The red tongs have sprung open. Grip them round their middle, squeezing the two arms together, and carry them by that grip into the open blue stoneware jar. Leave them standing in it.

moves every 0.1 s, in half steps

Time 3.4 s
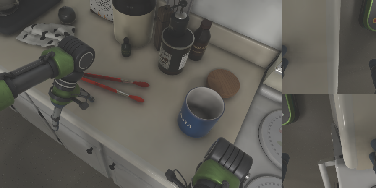C557 R537668269500600500562500578126t500425646i512574647m488574647e497582219 L451668338500600500438500422126t500575645i512426647m488426647e411582288

R498498496 L498498496t500499500i500501500m500501500
R507492501505500496500 L498496496498506501500t500491500i500509500m500509500
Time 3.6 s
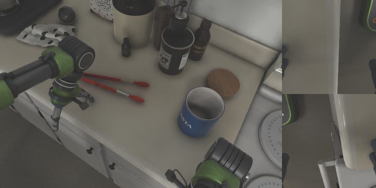C557 R537668269500600500562500578126t500425646i512574647m488574647e497582219 L451668338500600500438500422126t500575646i512427647m488427647e411582288

R521482508509502492500 L497492497496516502500t500488500i500512500m500512500
R537468514518504486500 L497490497493530503500t500489500i500511500m500511500
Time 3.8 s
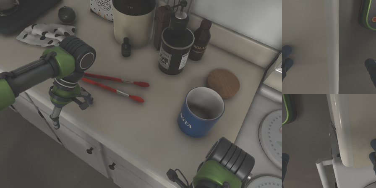C557 R539667270502600503562496578126t500425646i512574647m488574647e497583218 L451668338499600499434499425113t500566646i512436647m488436647e411581288

R548456520522506481500 L496486495492540506500t500489500i500511500m500511500
R554448520527506477500 L495484493490546507500t500489500i500511500m500511500
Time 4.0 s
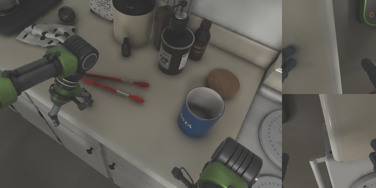C557 R543664272507599509563488577126t500425646i512574647m488574647e496585216 L451667338498600496426496433102t500560646i512441647m488441647e413579289

R556440519529506476500 L495482493491548508500t500489500i500511500m500511500
R551440513527506477500 L492480492491550508500t500489500i500511500m500511500
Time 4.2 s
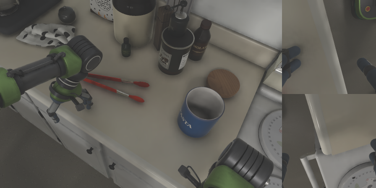C557 R548659274514598517563478574126t500425646i512574647m488574647e495587213 L450666337495600494418492443088t500553646i512448647m488448647e415577290

R545442509524506479500 L495478493491550508500t500496500i500503500m500503500
R535448505519506483500 L493478494491550508500t500485500i500511500m500511500
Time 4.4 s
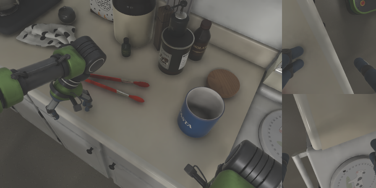C557 R552655275520595522563470572126t500425646i512574647m488574647e494589211 L450665337492599492411489455081t500550646i512451647m488451647e417576290

R527456501516504487500 L496476495491550508500t500499500i500501500m500501500
R518468501511502491500 L497474497491550508500t500487499i500511500m500511500
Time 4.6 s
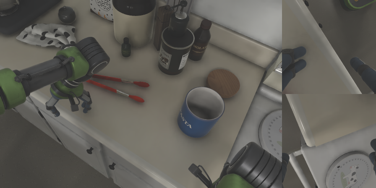C557 R553652275523594525563466570126t500425646i512574647m488574647e494590209 L450663337489599491407487465071t500543646i512455647m488455647e418576289

L498472501491550508500t500504500i500499500m500499500
L500470504491550508500
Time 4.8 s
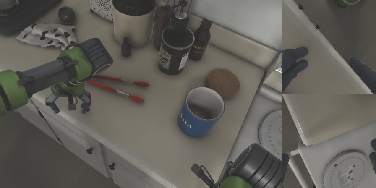C557 R555650275524593528562463569126t500425646i512574647m488574647e493591208 L450662337486599490404484478066t500541646i512458647m488458647e419575288

L503470507492550508500t500506500
L507470512492550506500
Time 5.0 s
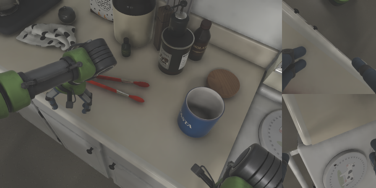C557 R555650275525593528562463569126t500425646i512574647m488574647e493591208 L450659338482598490402481495074t500546646i512455647m488455647e420575287

L508472514493552505500
L512472519493552503500
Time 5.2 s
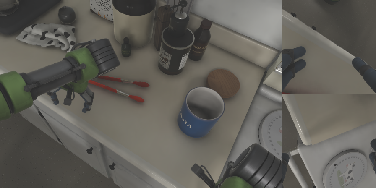C557 R555650275525593528562463569126t500425646i512574647m488574647e493591208 L451657339480597490402480506075t500547646i512455647m488455647e421575287

L514474522494552501500
L516474528495550498500
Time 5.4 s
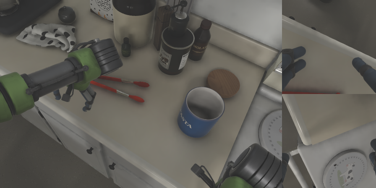C557 R555650275525593528562463569126t500425646i512574647m488574647e493591208 L453655342478597492405480524075t500547646i512455647m488455647e422575286

L520476531496550495500
L521476534496550491500
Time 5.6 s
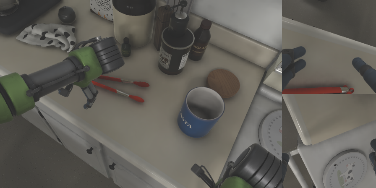C557 R555650275525593528562463569126t500425646i512574647m488574647e493591208 L454654344478597493408481533075t500547646i512455647m488455647e422576285

L522478536495552489500
L522482541497550488500
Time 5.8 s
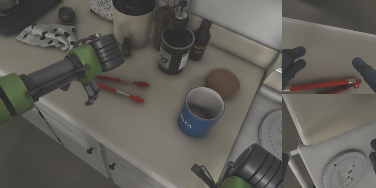C557 R555650275525593528562463569126t500425646i512574647m488574647e493591208 L456652347480598494413485546075t500547646i512455647m488455647e421577284

L523484542498550486500
L524484544499550483500
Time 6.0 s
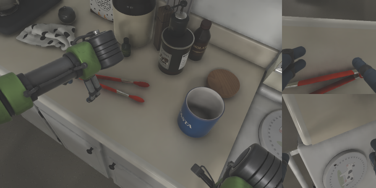C557 R555650275525593528562463569126t500425646i512574647m488574647e493591208 L459651351483599496421489561075t500547646i512455647m488455647e421578284

L524486546498548481500
L524486546500548480500
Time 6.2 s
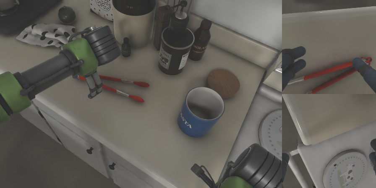C557 R555650275525593528562463569126t500425646i512574647m488574647e493591208 L461650355488599497430493571075t500547646i512455647m488455647e419579284

L524488546500548480500
L524488546501548478500
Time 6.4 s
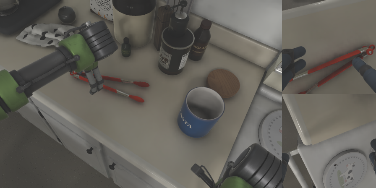C557 R555650275525593528562463569126t500425646i512574647m488574647e493591208 L463649358492600498437496577075t500547646i512455647m488455647e418580284

L524490544500546476500
L524490544500546476500
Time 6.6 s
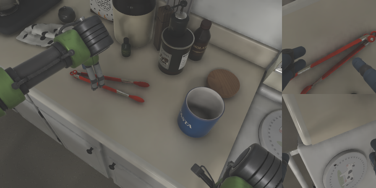C557 R555650275525593528562463569126t500425646i512574647m488574647e493591208 L465648362499600499450501586075t500547646i512455647m488455647e416581285

L523490542502546475500
L522490541502546475500
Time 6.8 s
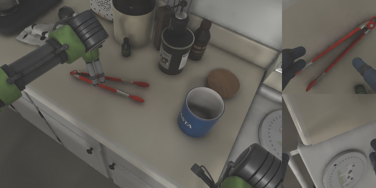C557 R555650275525593528562463569126t500425646i512574647m488574647e493591208 L468648366505600499461503592075t500547646i512455647m488455647e414581285

L519492540501544473500
L519490538501544473500
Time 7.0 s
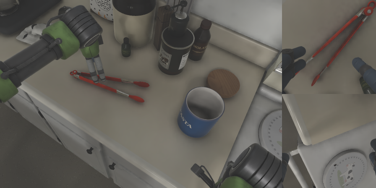C557 R555650275525593528562463569126t500425646i512574647m488574647e493591208 L470647369512599497473506596075t500547646i512455647m488455647e413582286

L518490536501544473500
L516490532502540475500
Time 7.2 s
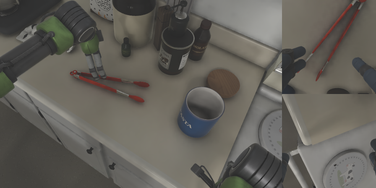C557 R555650275525593528562463569126t500425646i512574647m488574647e493591208 L471647372519598496485507599075t500547646i512455647m488455647e411582288

L513490529503536477500
L510492524502530480500
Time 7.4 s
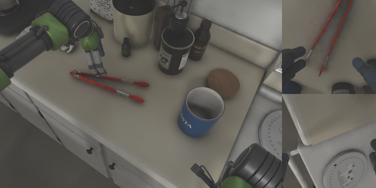C557 R555650275525593528562463569126t500425646i512574647m488574647e493591208 L473646374524597494496507600075t500547646i512455647m488455647e409581290

L506492519502524484500
L503494512502518488500
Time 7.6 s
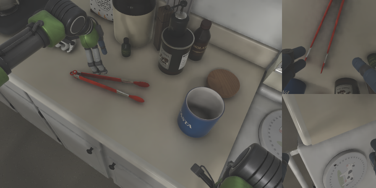C557 R555650275525593528562463569126t500425646i512574647m488574647e493591208 L474646376528596493502507600075t500547646i512455647m488455647e408581291

L501496506
hold
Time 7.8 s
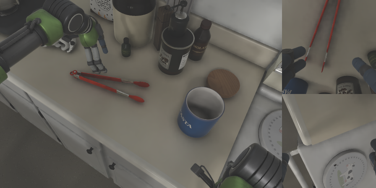C557 R555650275525593528562463569126t500425646i512574647m488574647e493591208 L474646377529595492506507600075t500547646i512455647m488455647e408580292

hold
hold
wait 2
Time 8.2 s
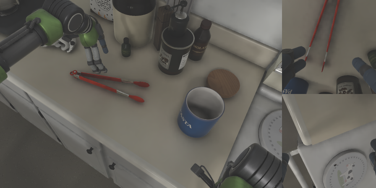C557 R555650275525593528562463569126t500425646i512574647m488574647e493591208 L474646377529595492506506600075t500547646i512455647m488455647e408580292

L498496496
R498496496 L498496494
hold
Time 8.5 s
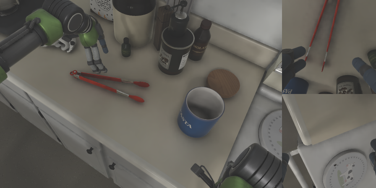C557 R555650275525593528562463569126t500425646i512574647m488574647e493591208 L474645377529595492506506600075t500547646i512455647m488455647e408580292

L496496495
hold
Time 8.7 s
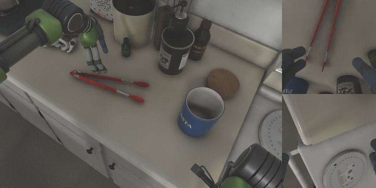C557 R555650275525593528562463569126t500425646i512574647m488574647e493591208 L474645376529595492506506600075t500547646i512455647m488455647e407581292

hold
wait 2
R497504499 L498496496
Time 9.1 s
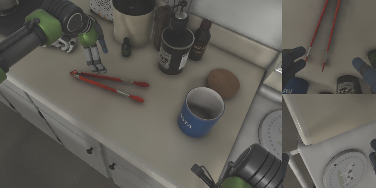C557 R555650275525593528562463569126t500425646i512574647m488574647e493591208 L474645376529595492506506600075t500547646i512455647m488455647e407581292

R497512499e502510504 Le503512501
R497524499e502522504 Le501524502
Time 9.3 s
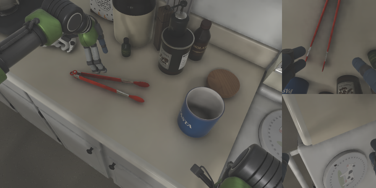C557 R555651275525593528562463569126t500425646i512574647m488574647e493592208 L474645376529595492506506600075t500547646i512455647m488455647e407581291

R499534498e503536503 Le501536502
R499540498e503540503 Le501542502
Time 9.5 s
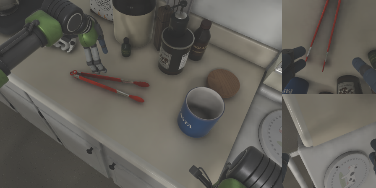C557 R555654275525593528562463569126t500425646i512574647m488574647e493594208 L474645376529595492506506600075t500547646i512455647m488455647e407584291

R499544498e503544503 Le502544504
R499546498e503546503 Le502544504
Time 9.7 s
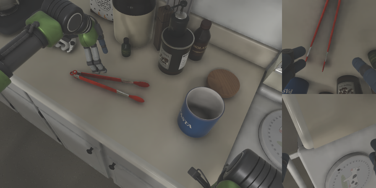C557 R555657275525593528562463569126t500425646i512574647m488574647e493598208 L474645376529595492506506600075t500547646i512455647m488455647e407588291

R499544498e503544503 Le504542505
R499538498e502538504 L499498498e504534505
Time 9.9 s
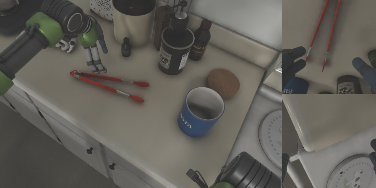C557 R555661275525593528562463569126t500425646i512574647m488574647e493602208 L474645376529595492506506600075t500547646i512455647m488455647e407592291

R499530498e502528504 Le504526505
R499520498
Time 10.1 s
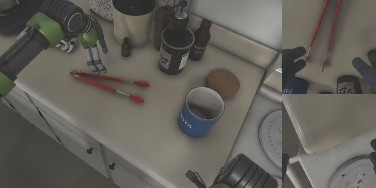C557 R555663275525593528562463569126t500425646i512574647m488574647e493605208 L474645376529595492506506600075t500547646i512455647m488455647e407595291

hold
hold
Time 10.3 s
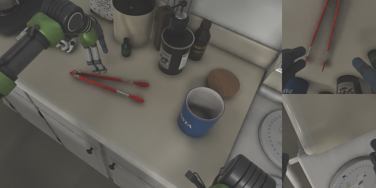C557 R555664275525593528562463569126t500425646i512574647m488574647e493606208 L474645376529595492506506600075t500547646i512455647m488455647e407596291

R497500497
hold
hold
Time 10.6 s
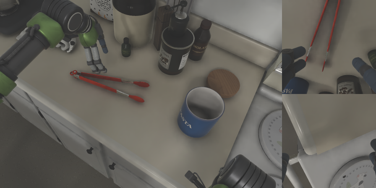C557 R555665275525593528562463569126t500425646i512574647m488574647e493606208 L474645376529595492506506600075t500547646i512455647m488455647e407596291

hold
L490518491503508497500
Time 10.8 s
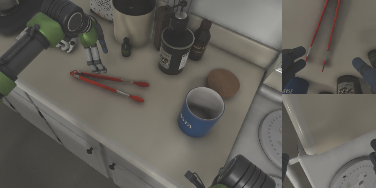C557 R555665275525593528562463569126t500425646i512574647m488574647e493606208 L474645376529595492506506600075t500547646i512455647m488455647e407596291

R499498498 L483538486507516495500
L476560480508526492500
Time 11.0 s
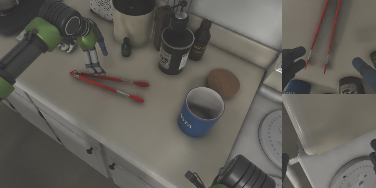C557 R555665275525593528562463569126t500425646i512574647m488574647e493606208 L473647375530595492509505599075t500547646i512455647m488455647e406598290

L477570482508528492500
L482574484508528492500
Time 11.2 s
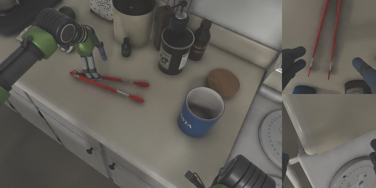C557 R555664275525593528562463569126t500425646i512574647m488574647e493606208 L471654374532595492519502598075t500547646i512455647m488455647e403600288

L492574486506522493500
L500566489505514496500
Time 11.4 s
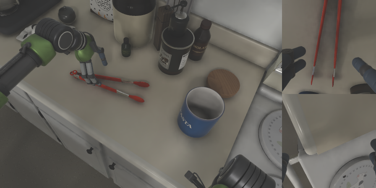C557 R555664275525593528562463569126t500425646i512574647m488574647e493606208 L470660373533594491525501597075t500547646i512455647m488455647e402602287

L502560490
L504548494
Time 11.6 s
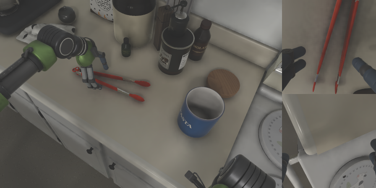C557 R555664275525593528562463569126t500425646i512574647m488574647e493606208 L471664373533594491526500596075t500547646i512455647m488455647e402602287

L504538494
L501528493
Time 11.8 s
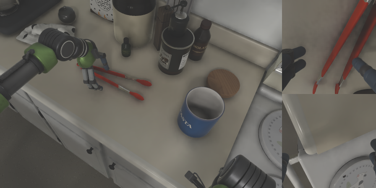C557 R555664275525593528562463569126t500425646i512574647m488574647e493606208 L471666373534594493527498596075t500547645i512455647m488455647e402602287

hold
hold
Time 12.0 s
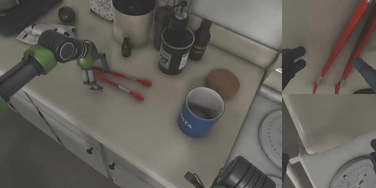C557 R554664275525593528562463569126t500425646i512574647m488574647e493606208 L471666373534594494526496596075t500547645i512455647m488455647e402602287

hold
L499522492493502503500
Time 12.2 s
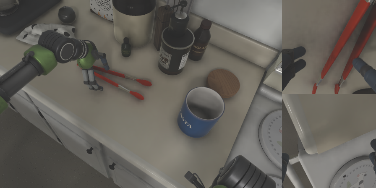C557 R555664275525593528562463569126t500425646i512574647m488574647e494606208 L471666373534594495526496596075t500547645i512455647m488455647e402602287

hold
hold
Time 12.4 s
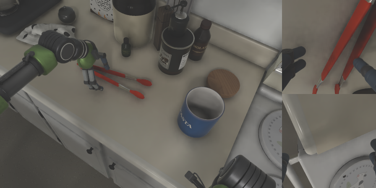C557 R555664275525593528562463569126t500425646i512574647m488574647e494606208 L471666373534594495527496596076t500548645i512455647m488455647e402602287

hold
L499498494492504506500t500498502
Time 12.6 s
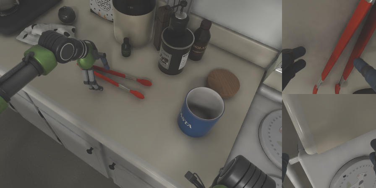C557 R555664275525593528562463569126t500425646i512574647m488574647e494606208 L471666373534594495527496596077t500548645i512455647m488455647e402602287

L503476501491506510500
L507460512493510518500
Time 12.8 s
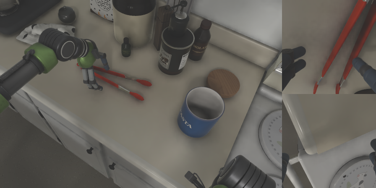C557 R555664275525593528562463569126t500425646i512574647m488574647e494606208 L471665373532595493528498596075t500547646i512455647m488455647e402602287

L514454522494514522500t500499501
L515456529496514521500
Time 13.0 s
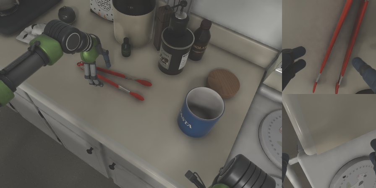C557 R555665275525593528562463569126t500425646i512574647m488574647e493606208 L473662375525596490532501595075t500546647i512455647m488455647e405598290

L513468525499512518500t500500499
L506478515499508513500t500501499
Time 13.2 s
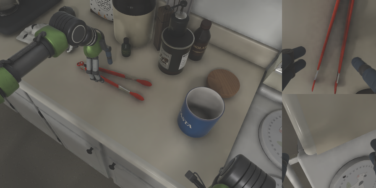C557 R555665275525593528562463569126t500425646i512574647m488574647e493606208 L474659377520597489535503594074t500546646i512455647m488455647e408593294

L501488508
hold
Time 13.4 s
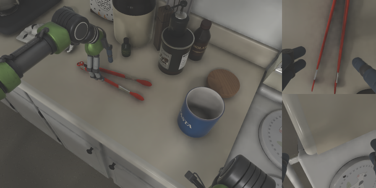C557 R555664275525593528562463569126t500425646i512574647m488574647e493606208 L474659378518598488536504593075t500547646i512455647m488455647e410590296

hold
hold
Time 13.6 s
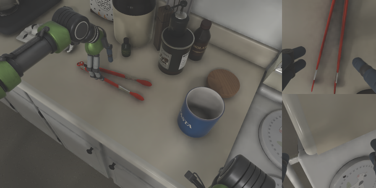C557 R555664275525593528562463569126t500425646i512574647m488574647e493606208 L474659378518598489536504593075t500547646i512455647m488455647e410589297

hold
L499516498504502498500
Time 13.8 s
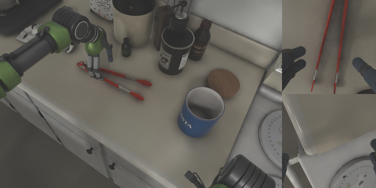C557 R555665275525593528562463569126t500425646i512574647m488574647e493606208 L474659379518598489536504593075t500547646i512455647m488455647e410589297

L501536502507504497500
L503548501507504497500
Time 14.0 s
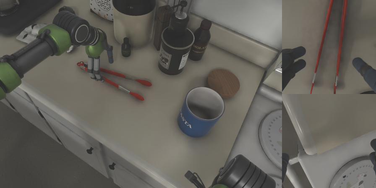C557 R555664275525593528562463569126t500425646i512574647m488574647e493606208 L474662379518598490537502593075t500547646i512455647m488455647e410589297

L503548501507504497500
L501542497
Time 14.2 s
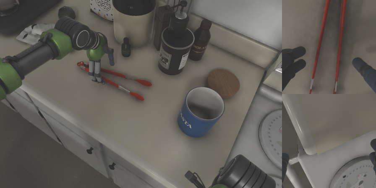C557 R555664275525593528562463569126t500425646i512574647m488574647e493606208 L475666379519598492538501592075t500547646i512455647m488455647e410588297

L501534497
L500520496
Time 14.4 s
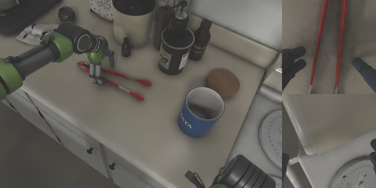C557 R555665275525593528562463569126t500425646i512574647m488574647e493606208 L475669379519598492539500592075t500547646i512455647m488455647e411587298

hold
hold
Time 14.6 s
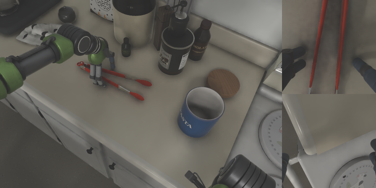C557 R555665275525593528562463569126t500425646i512574647m488574647e493606208 L475670379519598492539500592075t500547646i512455647m488455647e412585299

hold
Li500499500
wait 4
L495498493
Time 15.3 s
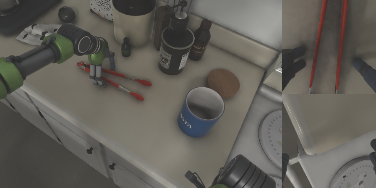C557 R555665275525593528562463569126t500425646i512574647m488574647e493606208 L475670379519598492539500592076t500547646i512455647m488455647e412585299

hold
Li500499499
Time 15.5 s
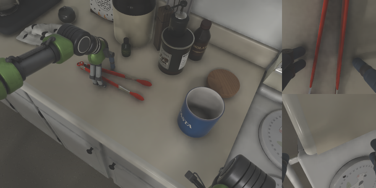C557 R555665275525593528562463569126t500425646i512574647m488574647e493606208 L475670379519598492539500592075t500547646i512455647m488455647e412586299

Li500498499
hold
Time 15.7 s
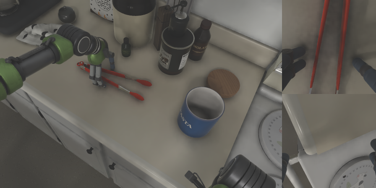C557 R555665275525593528562463569126t500425646i512574647m488574647e493606208 L475670379519598492539500592076t500547646i512454646m488455647e411586299

hold
Lt500496500i500504501m500504500
Lt500495500i500506501
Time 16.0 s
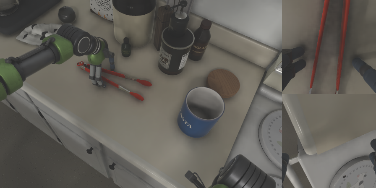C557 R555665275525593528562463569126t500425646i512574647m488574647e493606208 L475670379519598492539500592074t500546646i512454646m488456647e411586299

Lm500505500
Lt500495500i500505500m500505500
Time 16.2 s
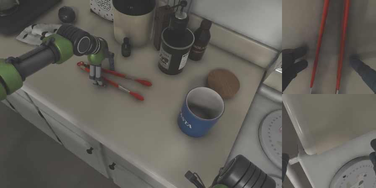C557 R555664275525593528562463569126t500425646i512574647m488574647e493606208 L475670379519598492539500592068t500543646i512457647m488459647e411586299

Lt500495500i500505500m500505500
Lt500495500i500505500m500505500
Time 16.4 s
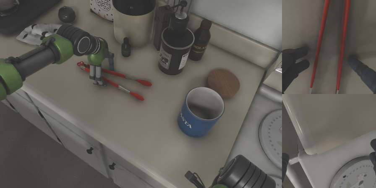C557 R555665275525593528562463569126t500425646i512574647m488574647e493606208 L475670379519598492539500592063t500540646i512459647m488462647e411586299

L498496496t500495500i500505500m500505500
Lt500495500i500505500m500505500
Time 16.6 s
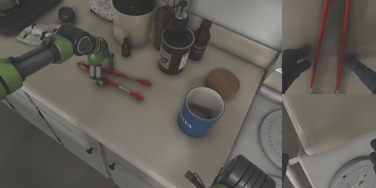C557 R555665275525593528562463569126t500425646i512574647m488574647e493606208 L475670379519598492539500592057t500537646i512461647m488464647e411586299

Lt500495500i500505500m500505500
Lt500495500i500505500m500505500
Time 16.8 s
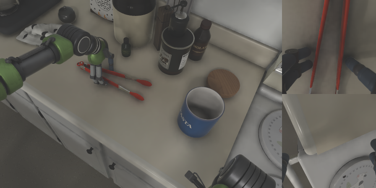C557 R555665275525593528562463569126t500425646i512574647m488574647e493606208 L475670379519598492539500592052t500534646i512464647m488467647e411586299

Lt500495500i500505500m500506500
Lt500495500i500505500m500506500
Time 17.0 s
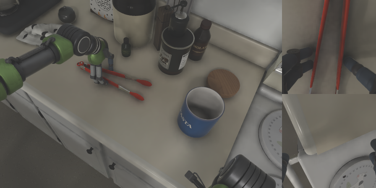C557 R555664275525593528562463569126t500425646i512574647m488574647e493606208 L475670379519598492539500592047t500532646i512467647m488469647e411586299

Lt500495500i500505500m500501500
Lt500494500i500505500
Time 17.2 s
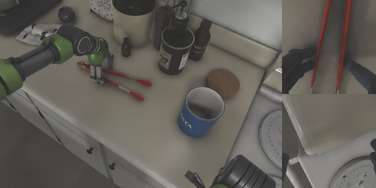C557 R555664275525593528562463569126t500425646i512574647m488574647e493606208 L475670379519598492539500592043t500529646i512469647m488470647e411586299

Lt500499500i500505500
Li500505500
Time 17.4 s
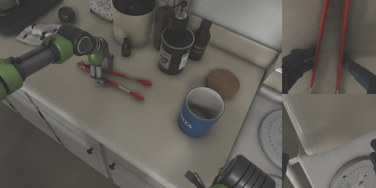C557 R555665275525593528562463569126t500425646i512574647m488574647e493606208 L475670379519598492539500592041t500528646i512472647m488469647e411586299

Li500505500
Lt500498499i500501500m500502499
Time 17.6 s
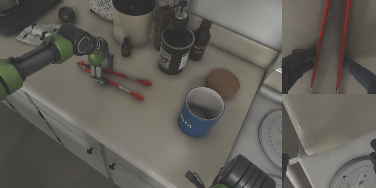C557 R555665275525593528562463569126t500425646i512574647m488574647e493606208 L475670379519598492539500592041t500529646i512473647m488469647e411586299

Lt500486496i500508498m500510498
Lt500475491i500516495m500519495
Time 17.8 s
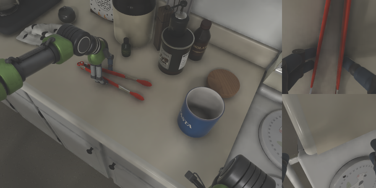C557 R555665275525593528562463569126t500425646i512574647m488574647e493606208 L475670379519598492539500592035t500525645i512475646m488472646e411586299

Lt500469487i500522492m500524493
Lt500478490i500520493m500521493
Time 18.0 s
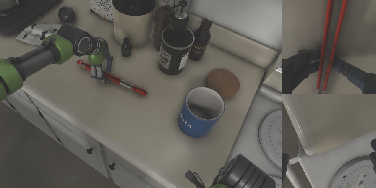C557 R555665275525593528562463569126t500425646i512574647m488574647e493606208 L475670379519598492539500592008t500509639i512485643m488483644e411586299

Lt500484494i500519494m500519494
hold
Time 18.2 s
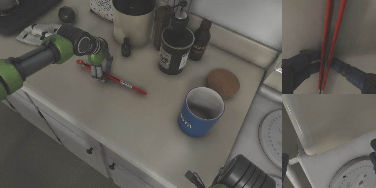C557 R555665275525593528562463569126t500425646i512574647m488574647e493606208 L475670379519598492539500592008t500510640i512486644m488484644e411586299

L497494493497498499500i500517494m500517494
L499482483490494498500t500483493i500517493m500517493
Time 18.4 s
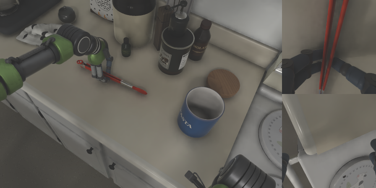C557 R555665275525593528562463569126t500425646i512574647m488574647e493606208 L475670379519598492538500592008t500511641i512487644m488485644e411586299

L502468469479490496500t500482492i500517493m500517493
L504452455470484496500
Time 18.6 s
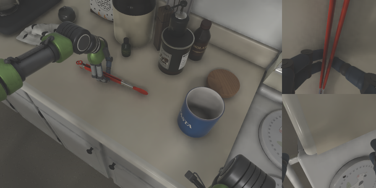C557 R555665275525593528562463569126t500425646i512574647m488574647e493606208 L475668376521597487536505593007t500510642i512487644m488485645e411587298

L506438443461480495500
L507430436456476495500t500482491i500519492m500518492
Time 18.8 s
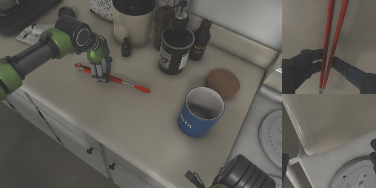C557 R555665275525593528562463569126t500425646i512574647m488574647e493606208 L476663372523595478530514594007t500510642i512486644m488485645e410589297

L508428433454474494500
L508430433454472494500
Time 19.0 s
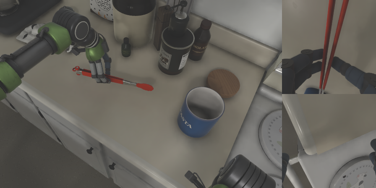C557 R555665275525593528562463569126t500425646i512574647m488574647e493606208 L477658367526591468524526594007t500510642i512487645m488485645e410590296

L511430436454472494500
L512432438453470497500
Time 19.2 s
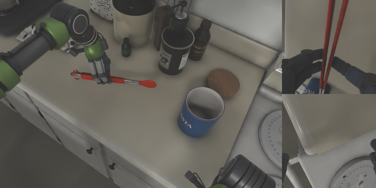C557 R555665275525593528562463569126t500425646i512574647m488574647e493606208 L478652362531586460517537592007t500510642i512487645m488485645e409591296

L516432441453470497500
L519434444455470496500
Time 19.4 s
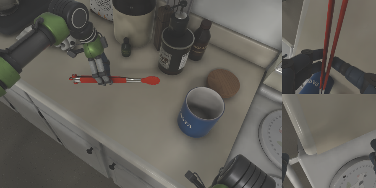C557 R555665275525593528562463569126t500425646i512574647m488574647e493606208 L479648358534582454511545588007t500510642i512487645m488485645e410591296

L521436447455470496500
L522438449456468495500
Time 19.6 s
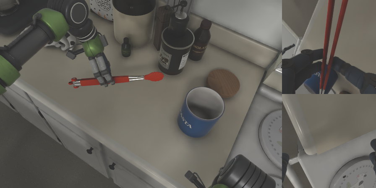C557 R555665275525593528562463569126t500425646i512574647m488574647e493606208 L481642353540574446503558581007t500510642i512487645m488485645e410590296

L523440453456468495500
L527442456457468497500
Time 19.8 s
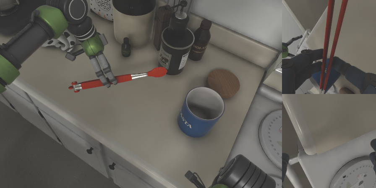C557 R555665275525593528562463569126t500425646i512574647m488574647e493606208 L483638349546567442497567574007t500510642i512487645m488485645e410590296

L527444458457468497500
L531444460455468498500
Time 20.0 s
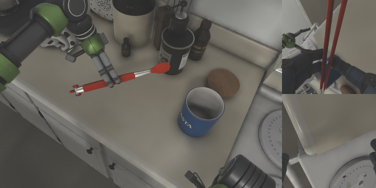C557 R555665275525593528562463569126t500425646i512574647m488574647e493606208 L486633346552559439491575565007t500510642i512487645m488485645e410590296

L532446462457468497500
L533446466457468497500
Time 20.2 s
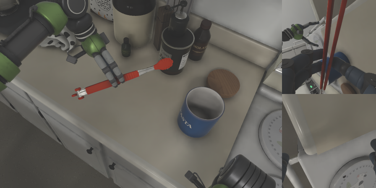C557 R555665275525593528562463569126t500425646i512574647m488574647e493606208 L489629343558552437486582555007t500510642i512487645m488485645e410589296

L531448467457468497500
L533450470455468498500t500482492i500519491m500518492
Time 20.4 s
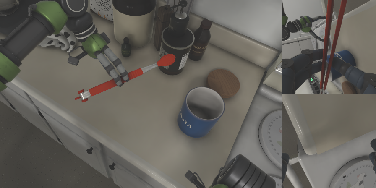C557 R555665275525593528562463569126t500425646i512574647m488574647e493606208 L492625341564544437482588543007t500510642i512487645m488485645e410590296

L536452471455468498500
L536452473458470499500
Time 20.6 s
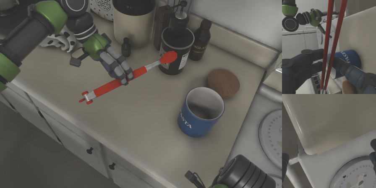C557 R555665275525593528562463569126t500425646i512574647m488574647e493606208 L495621339570536438480593531007t500511643i512487645m488486645e410590296

L537454475458470499500
L538456477458468499500
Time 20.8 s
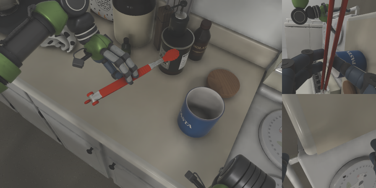C557 R555665275525593528562463569126t500425646i512574647m488574647e493606208 L498617337575529440478596518007t500511643i512487645m488486645e411590296

L539456479456468499500
L541456480456468499500
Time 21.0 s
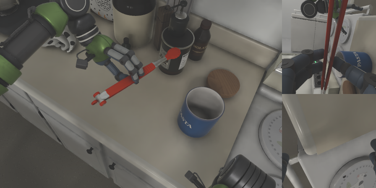C557 R555665275525593528562463569126t500425646i512574647m488574647e493606208 L502614336580522444477597505007t500511643i512487645m488486645e411591295

L540458482456468499500
L540462482456468499500
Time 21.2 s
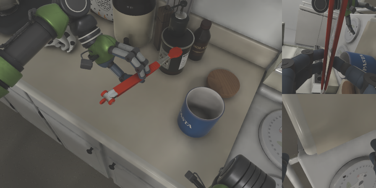C557 R555665275525593528562463569126t500425646i512574647m488574647e493606208 L505611334585516449477597491007t500511643i512487645m488486645e411591294

L541462484456470499500
L544464485456470499500
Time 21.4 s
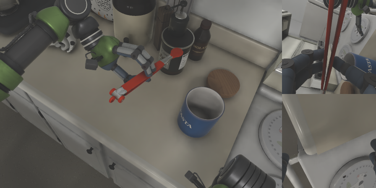C557 R555665275525593528562463569126t500425646i512574647m488574647e493606208 L509608334589510455478595477007t500511643i512487645m488486645e411592293

L546464486456470499500
L546466486457468501500
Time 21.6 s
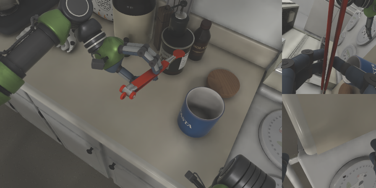C557 R555665275525593528562463569126t500425646i512574647m488574647e493606208 L513605333592505462480591464007t500511643i512487645m488486645e412593292

L545466487457468501500
L545468487457468501500
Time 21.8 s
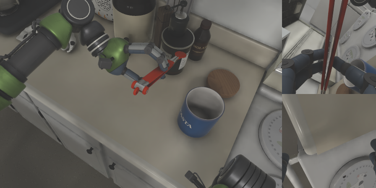C557 R555665275525593528562463569126t500425646i512574647m488574647e493606208 L517602332595502470483586452007t500511643i512487645m488486645e412594290

L545470489457468501500
L546470491457470501500
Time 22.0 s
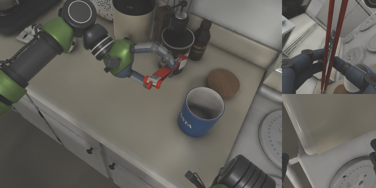C557 R555665275525593528562463569126t500425646i512574647m488574647e493606208 L521600332598499478488580441007t500511643i512487645m488486645e413595288

L546472491457470501500
L546474491457470501500
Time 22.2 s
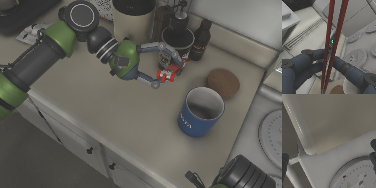C557 R555665275525593528562463569126t500425646i512574647m488574647e493606208 L525598331599498487492572431007t500511643i512487645m488486645e413596286

L545476493457468501500
L545476493457468501500
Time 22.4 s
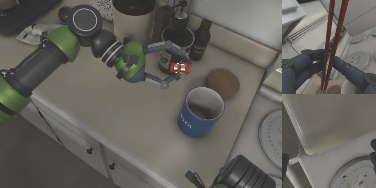C557 R555665275525593528562463569126t500425646i512574647m488574647e493606208 L527597331600497493497566425007t500511643i512487645m488486645e414597284

L545478493457468501500
L543480494457468501500
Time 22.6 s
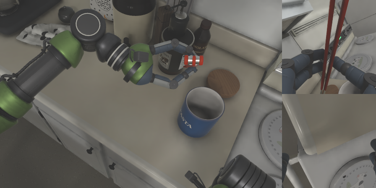C557 R555665275525593528562463569126t500425646i512574647m488574647e493606208 L532595331600498505505554416007t500511643i512487645m488486645e415598282

L543482494458470503500
L544484496456468504500
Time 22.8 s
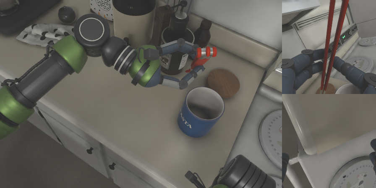C557 R555665275525593528562463569126t500425646i512574647m488574647e493606208 L536594331599500513512544411007t500511643i512487645m488486645e416599281

L544486496456468504500
L543488499458468503500
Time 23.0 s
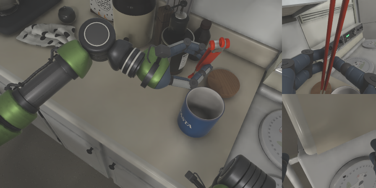C557 R555665275525593528562463569126t500425646i512574647m488574647e493606208 L539593331598503520518536408007t500511643i512487645m488486645e417599279

L543488499458468503500
L541490500458468503500
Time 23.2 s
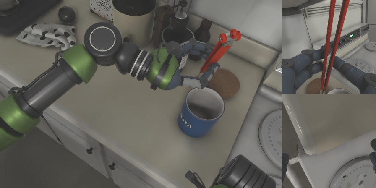C557 R555665275525593528562463569126t500425646i512574647m488574647e493606208 L543592332595507529527522406007t500511643i512487645m488486645e419599277

L541492500460470502500
L537494499462472503500
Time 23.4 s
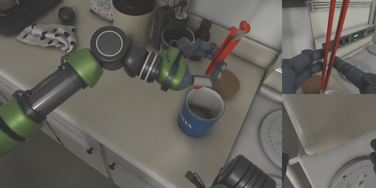C557 R555665275525593528562463569126t500425646i512574647m488574647e493606208 L547592332592512536535512407007t500511643i512487645m488486645e420598276

L533494501466474502500
L526496500472478501500
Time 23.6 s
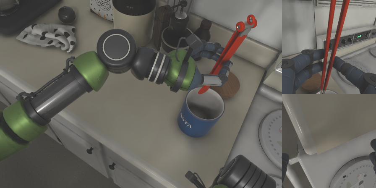C557 R555665275525593528562463569126t500425646i512574647m488574647e493606208 L550592332590516541541504409007t500511643i512487644m488486645e422597275

L520496500478484501500
L513496499486490502500
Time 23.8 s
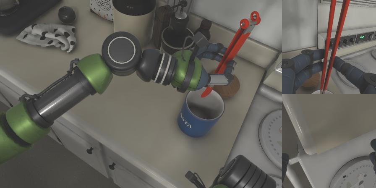C557 R555665275525593528562463569126t500425646i512574647m488574647e493606208 L551592332588519544545499411007t500511643i512487644m488486645e424597274

hold
hold
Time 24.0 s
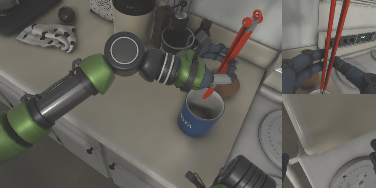C557 R555665275525593528562463569126t500425646i512574647m488574647e493606208 L552592333587520545546497411007t500511643i512487644m488486645e425596274

hold
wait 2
Lt500482491i500519490
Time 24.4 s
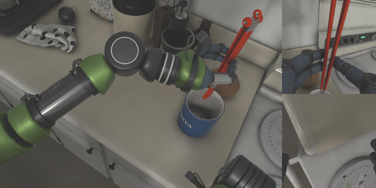C557 R555665275525593528562463569126t500425646i512574647m488574647e493606208 L552592333587521545547497412007t500511643i512487644m488486645e425596274

hold
L496498502
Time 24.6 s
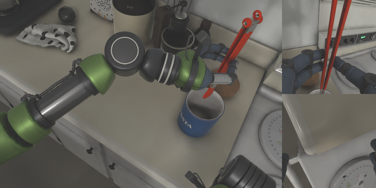C557 R555665275525593528562463569126t500425646i512574647m488574647e493606208 L552592333587521545547497412007t500511643i512488644m488486645e425596274

hold
L494498502
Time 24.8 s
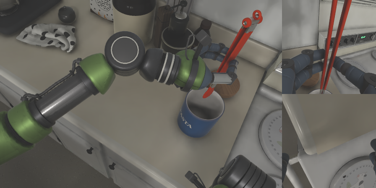C557 R555665275525593528562463569126t500425646i512574647m488574647e493606208 L552592333587521545547497412007t500511643i512488644m488486645e425596274

hold
L496498500
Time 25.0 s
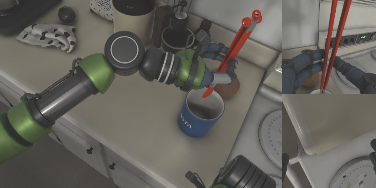C557 R555665275525593528562463569126t500425646i512574647m488574647e493606208 L552592333587521545546497412007t500511643i512488644m488486645e425596274

hold
hold
L497524497
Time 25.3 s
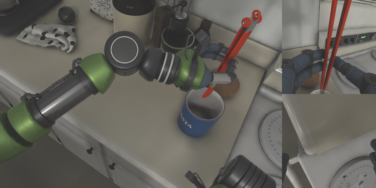C557 R555665275525593528562463569126t500425646i512574647m488574647e493606208 L552592333587521545547497412007t500511643i512488644m488486645e425596274

L494556496497498499500
L493588494
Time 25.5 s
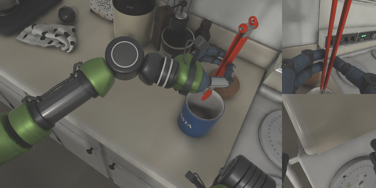C557 R555665275525593528562463569126t500425646i512574647m488574647e493606208 L552597333587521545547496412007t500511643i512488644m488486645e424596274

L492606497495498498500
L494610496
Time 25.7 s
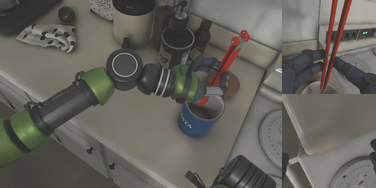C557 R555665275525593528562463569126t500425646i512574647m488574647e493606208 L552606333587521545547495412007t500511643i512488644m488486645e423597273

L492608497497498497500
L494596496
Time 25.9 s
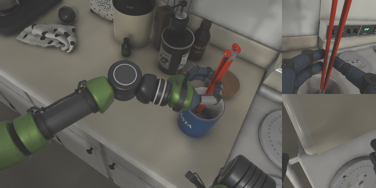C557 R555665275525593528562463569126t500425646i512574647m488574647e493606208 L551612333587521545547494412007t500511643i512488644m488486645e423598273

L495584498
L495572498
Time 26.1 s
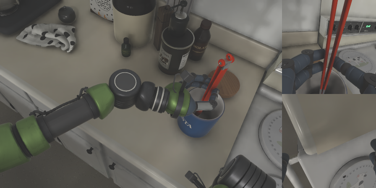C557 R555665275525593528562463569126t500425646i512574647m488574647e493606208 L551621332587521545548493412007t500511643i512488644m488486645e424597273

L495560498
L495546498
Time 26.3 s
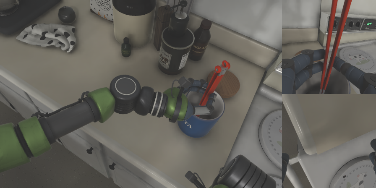C557 R555665275525593528562463569126t500425646i512574647m488574647e493606208 L551626332587521546548493412007t500511643i512488644m488486645e424596274

L495534498498500501500
L495520498
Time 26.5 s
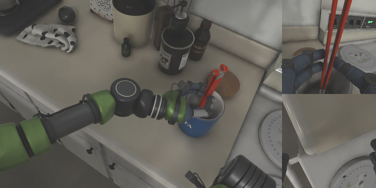C557 R555665275525593528562463569126t500425646i512574647m488574647e493606208 L551629332587521545548493412007t500511643i512488644m488486645e425595275

hold
hold
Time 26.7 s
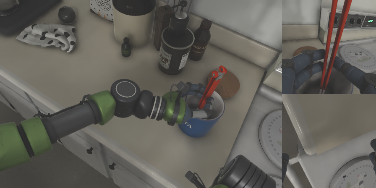C557 R555665275525593528562463569126t500425646i512574647m488574647e493606208 L551630332587521545548493412007t500511643i512488644m488486645e426595275

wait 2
L497498499t500491496i500510496m500509496
Lt500499500i500501500m500501500
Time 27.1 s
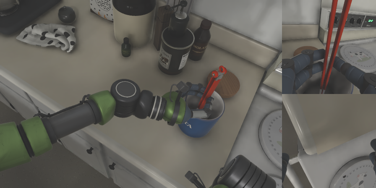C557 R555665275525593528562463569126t500425646i512574647m488574647e493606208 L551630332587521545548493412008t500512643i512488644m488486645e426594275

Lt500501500i500499500m500499500
Lt500502500i500497500m500497500
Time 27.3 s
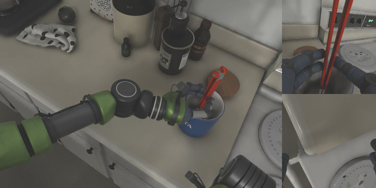C557 R555665275525593528562463569126t500425646i512574647m488574647e493606208 L551630333587521545548493412010t500513644i512487645m488485645e426594275

Lt500503500i500497500m500497500
Lt500508500i500493500m500493500
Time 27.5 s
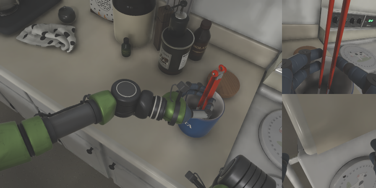C557 R555665275525593528562463569126t500425646i512574647m488574647e493606208 L551630333587521545548493412019t500518644i512482645m488481646e426594275

Lt500519500i500482500m500483500
Lt500530499i500471499m500471499
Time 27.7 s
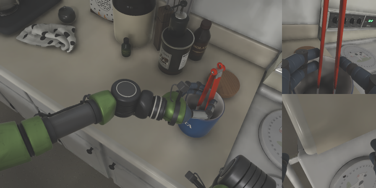C557 R555665275525593528562463569126t500425646i512574647m488574647e493606208 L551630333587521545548493412033t500525645i512476646m488475646e426594275

L495498498t500533498i500469499m500468498
Lt500520499i500484500m500481499
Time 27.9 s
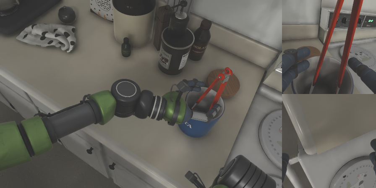C557 R555665275525593528562463569126t500425646i512574647m488574647e493606208 L551630333587521545548493412071t500545645i512457646m488456646e426594275

Lt500504501i500497501m500497501
Lt500495501m500505501
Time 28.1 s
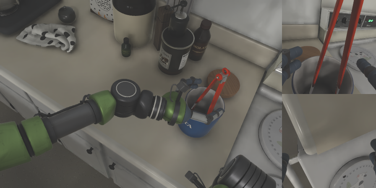C557 R555665275525593528562463569126t500425646i512574647m488574647e493606208 L551630333587521545548493412087t500553644i512451646m488448645e426594275

Lt500494501m500506501
hold
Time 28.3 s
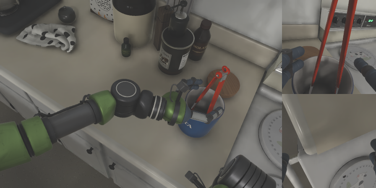C557 R555665275525593528562463569126t500425646i512574647m488574647e493606208 L551630333587521545548493412079t500549645i512454646m488452646e426594275

L483492492
L461484480
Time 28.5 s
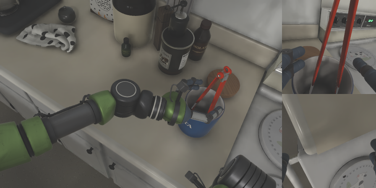C557 R555665275525593528562463569126t500425646i512574647m488574647e493606208 L551630332587521545548493412077t500548645i512454647m488454646e425595275

L433476466
L410468454
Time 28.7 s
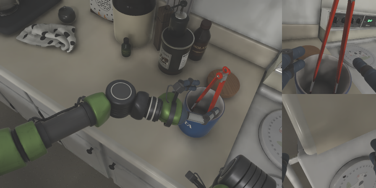C557 R555665275525593528562463569126t500425646i512574647m488574647e493606208 L547629330587522545548493412077t500548645i512454647m488454646e420601271

L401462449
L404464450
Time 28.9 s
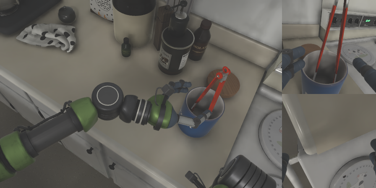C557 R555665275525593528562463569126t500425646i512574647m488574647e493606208 L540626327586522545548493412077t500548645i512454647m488454646e412608266

L417468455
L432474464
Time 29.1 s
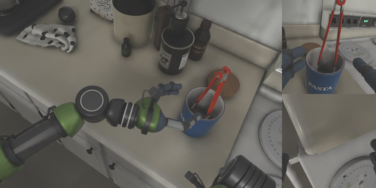C557 R555664275525593528562463569126t500425646i512574647m488574647e493606208 L532624323586522545548493412077t500548645i512454647m488454646e406613262

L451480473
hold
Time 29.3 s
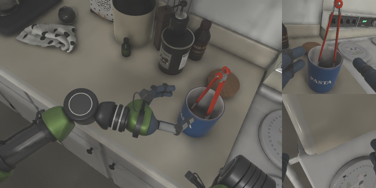C557 R555665275525593528562463569126t500425646i512574647m488574647e493606208 L528622321586522545548493412077t500548645i512454647m488454646e401615259

hold
hold
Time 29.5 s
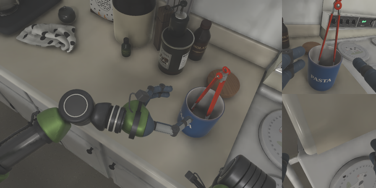C557 R555665275525593528562463569126t500425646i512574647m488574647e493606208 L527621320587521545548493412077t500548645i512454647m488454646e400616258

L495498498
hold
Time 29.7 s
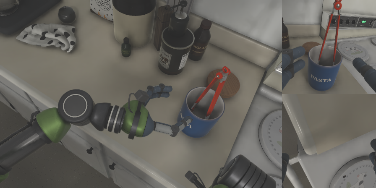C557 R555665275525593528562463569126t500425646i512574647m488574647e493606208 L527621320587521545548493412077t500548645i512454647m488454646e400616258

hold
L497498499
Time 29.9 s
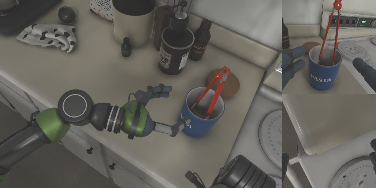C557 R555665275525593528562463569126t500425646i512574647m488574647e493606208 L526621320587521545548493412077t500548645i512454647m488454646e400616258

hold
hold
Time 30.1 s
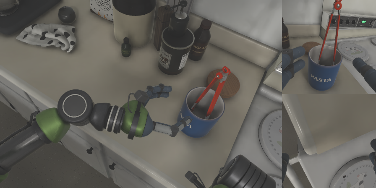C557 R555665275525593528562463569126t500425646i512574647m488574647e493606208 L526621320587521545548493412077t500548645i512454647m488454646e400616258

hold
hold
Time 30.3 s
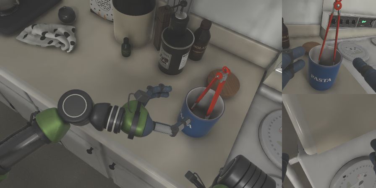C557 R555665275525593528562463569126t500425646i512574647m488574647e493606208 L526621320587521545548493412077t500548645i512454647m488454646e400616258

done
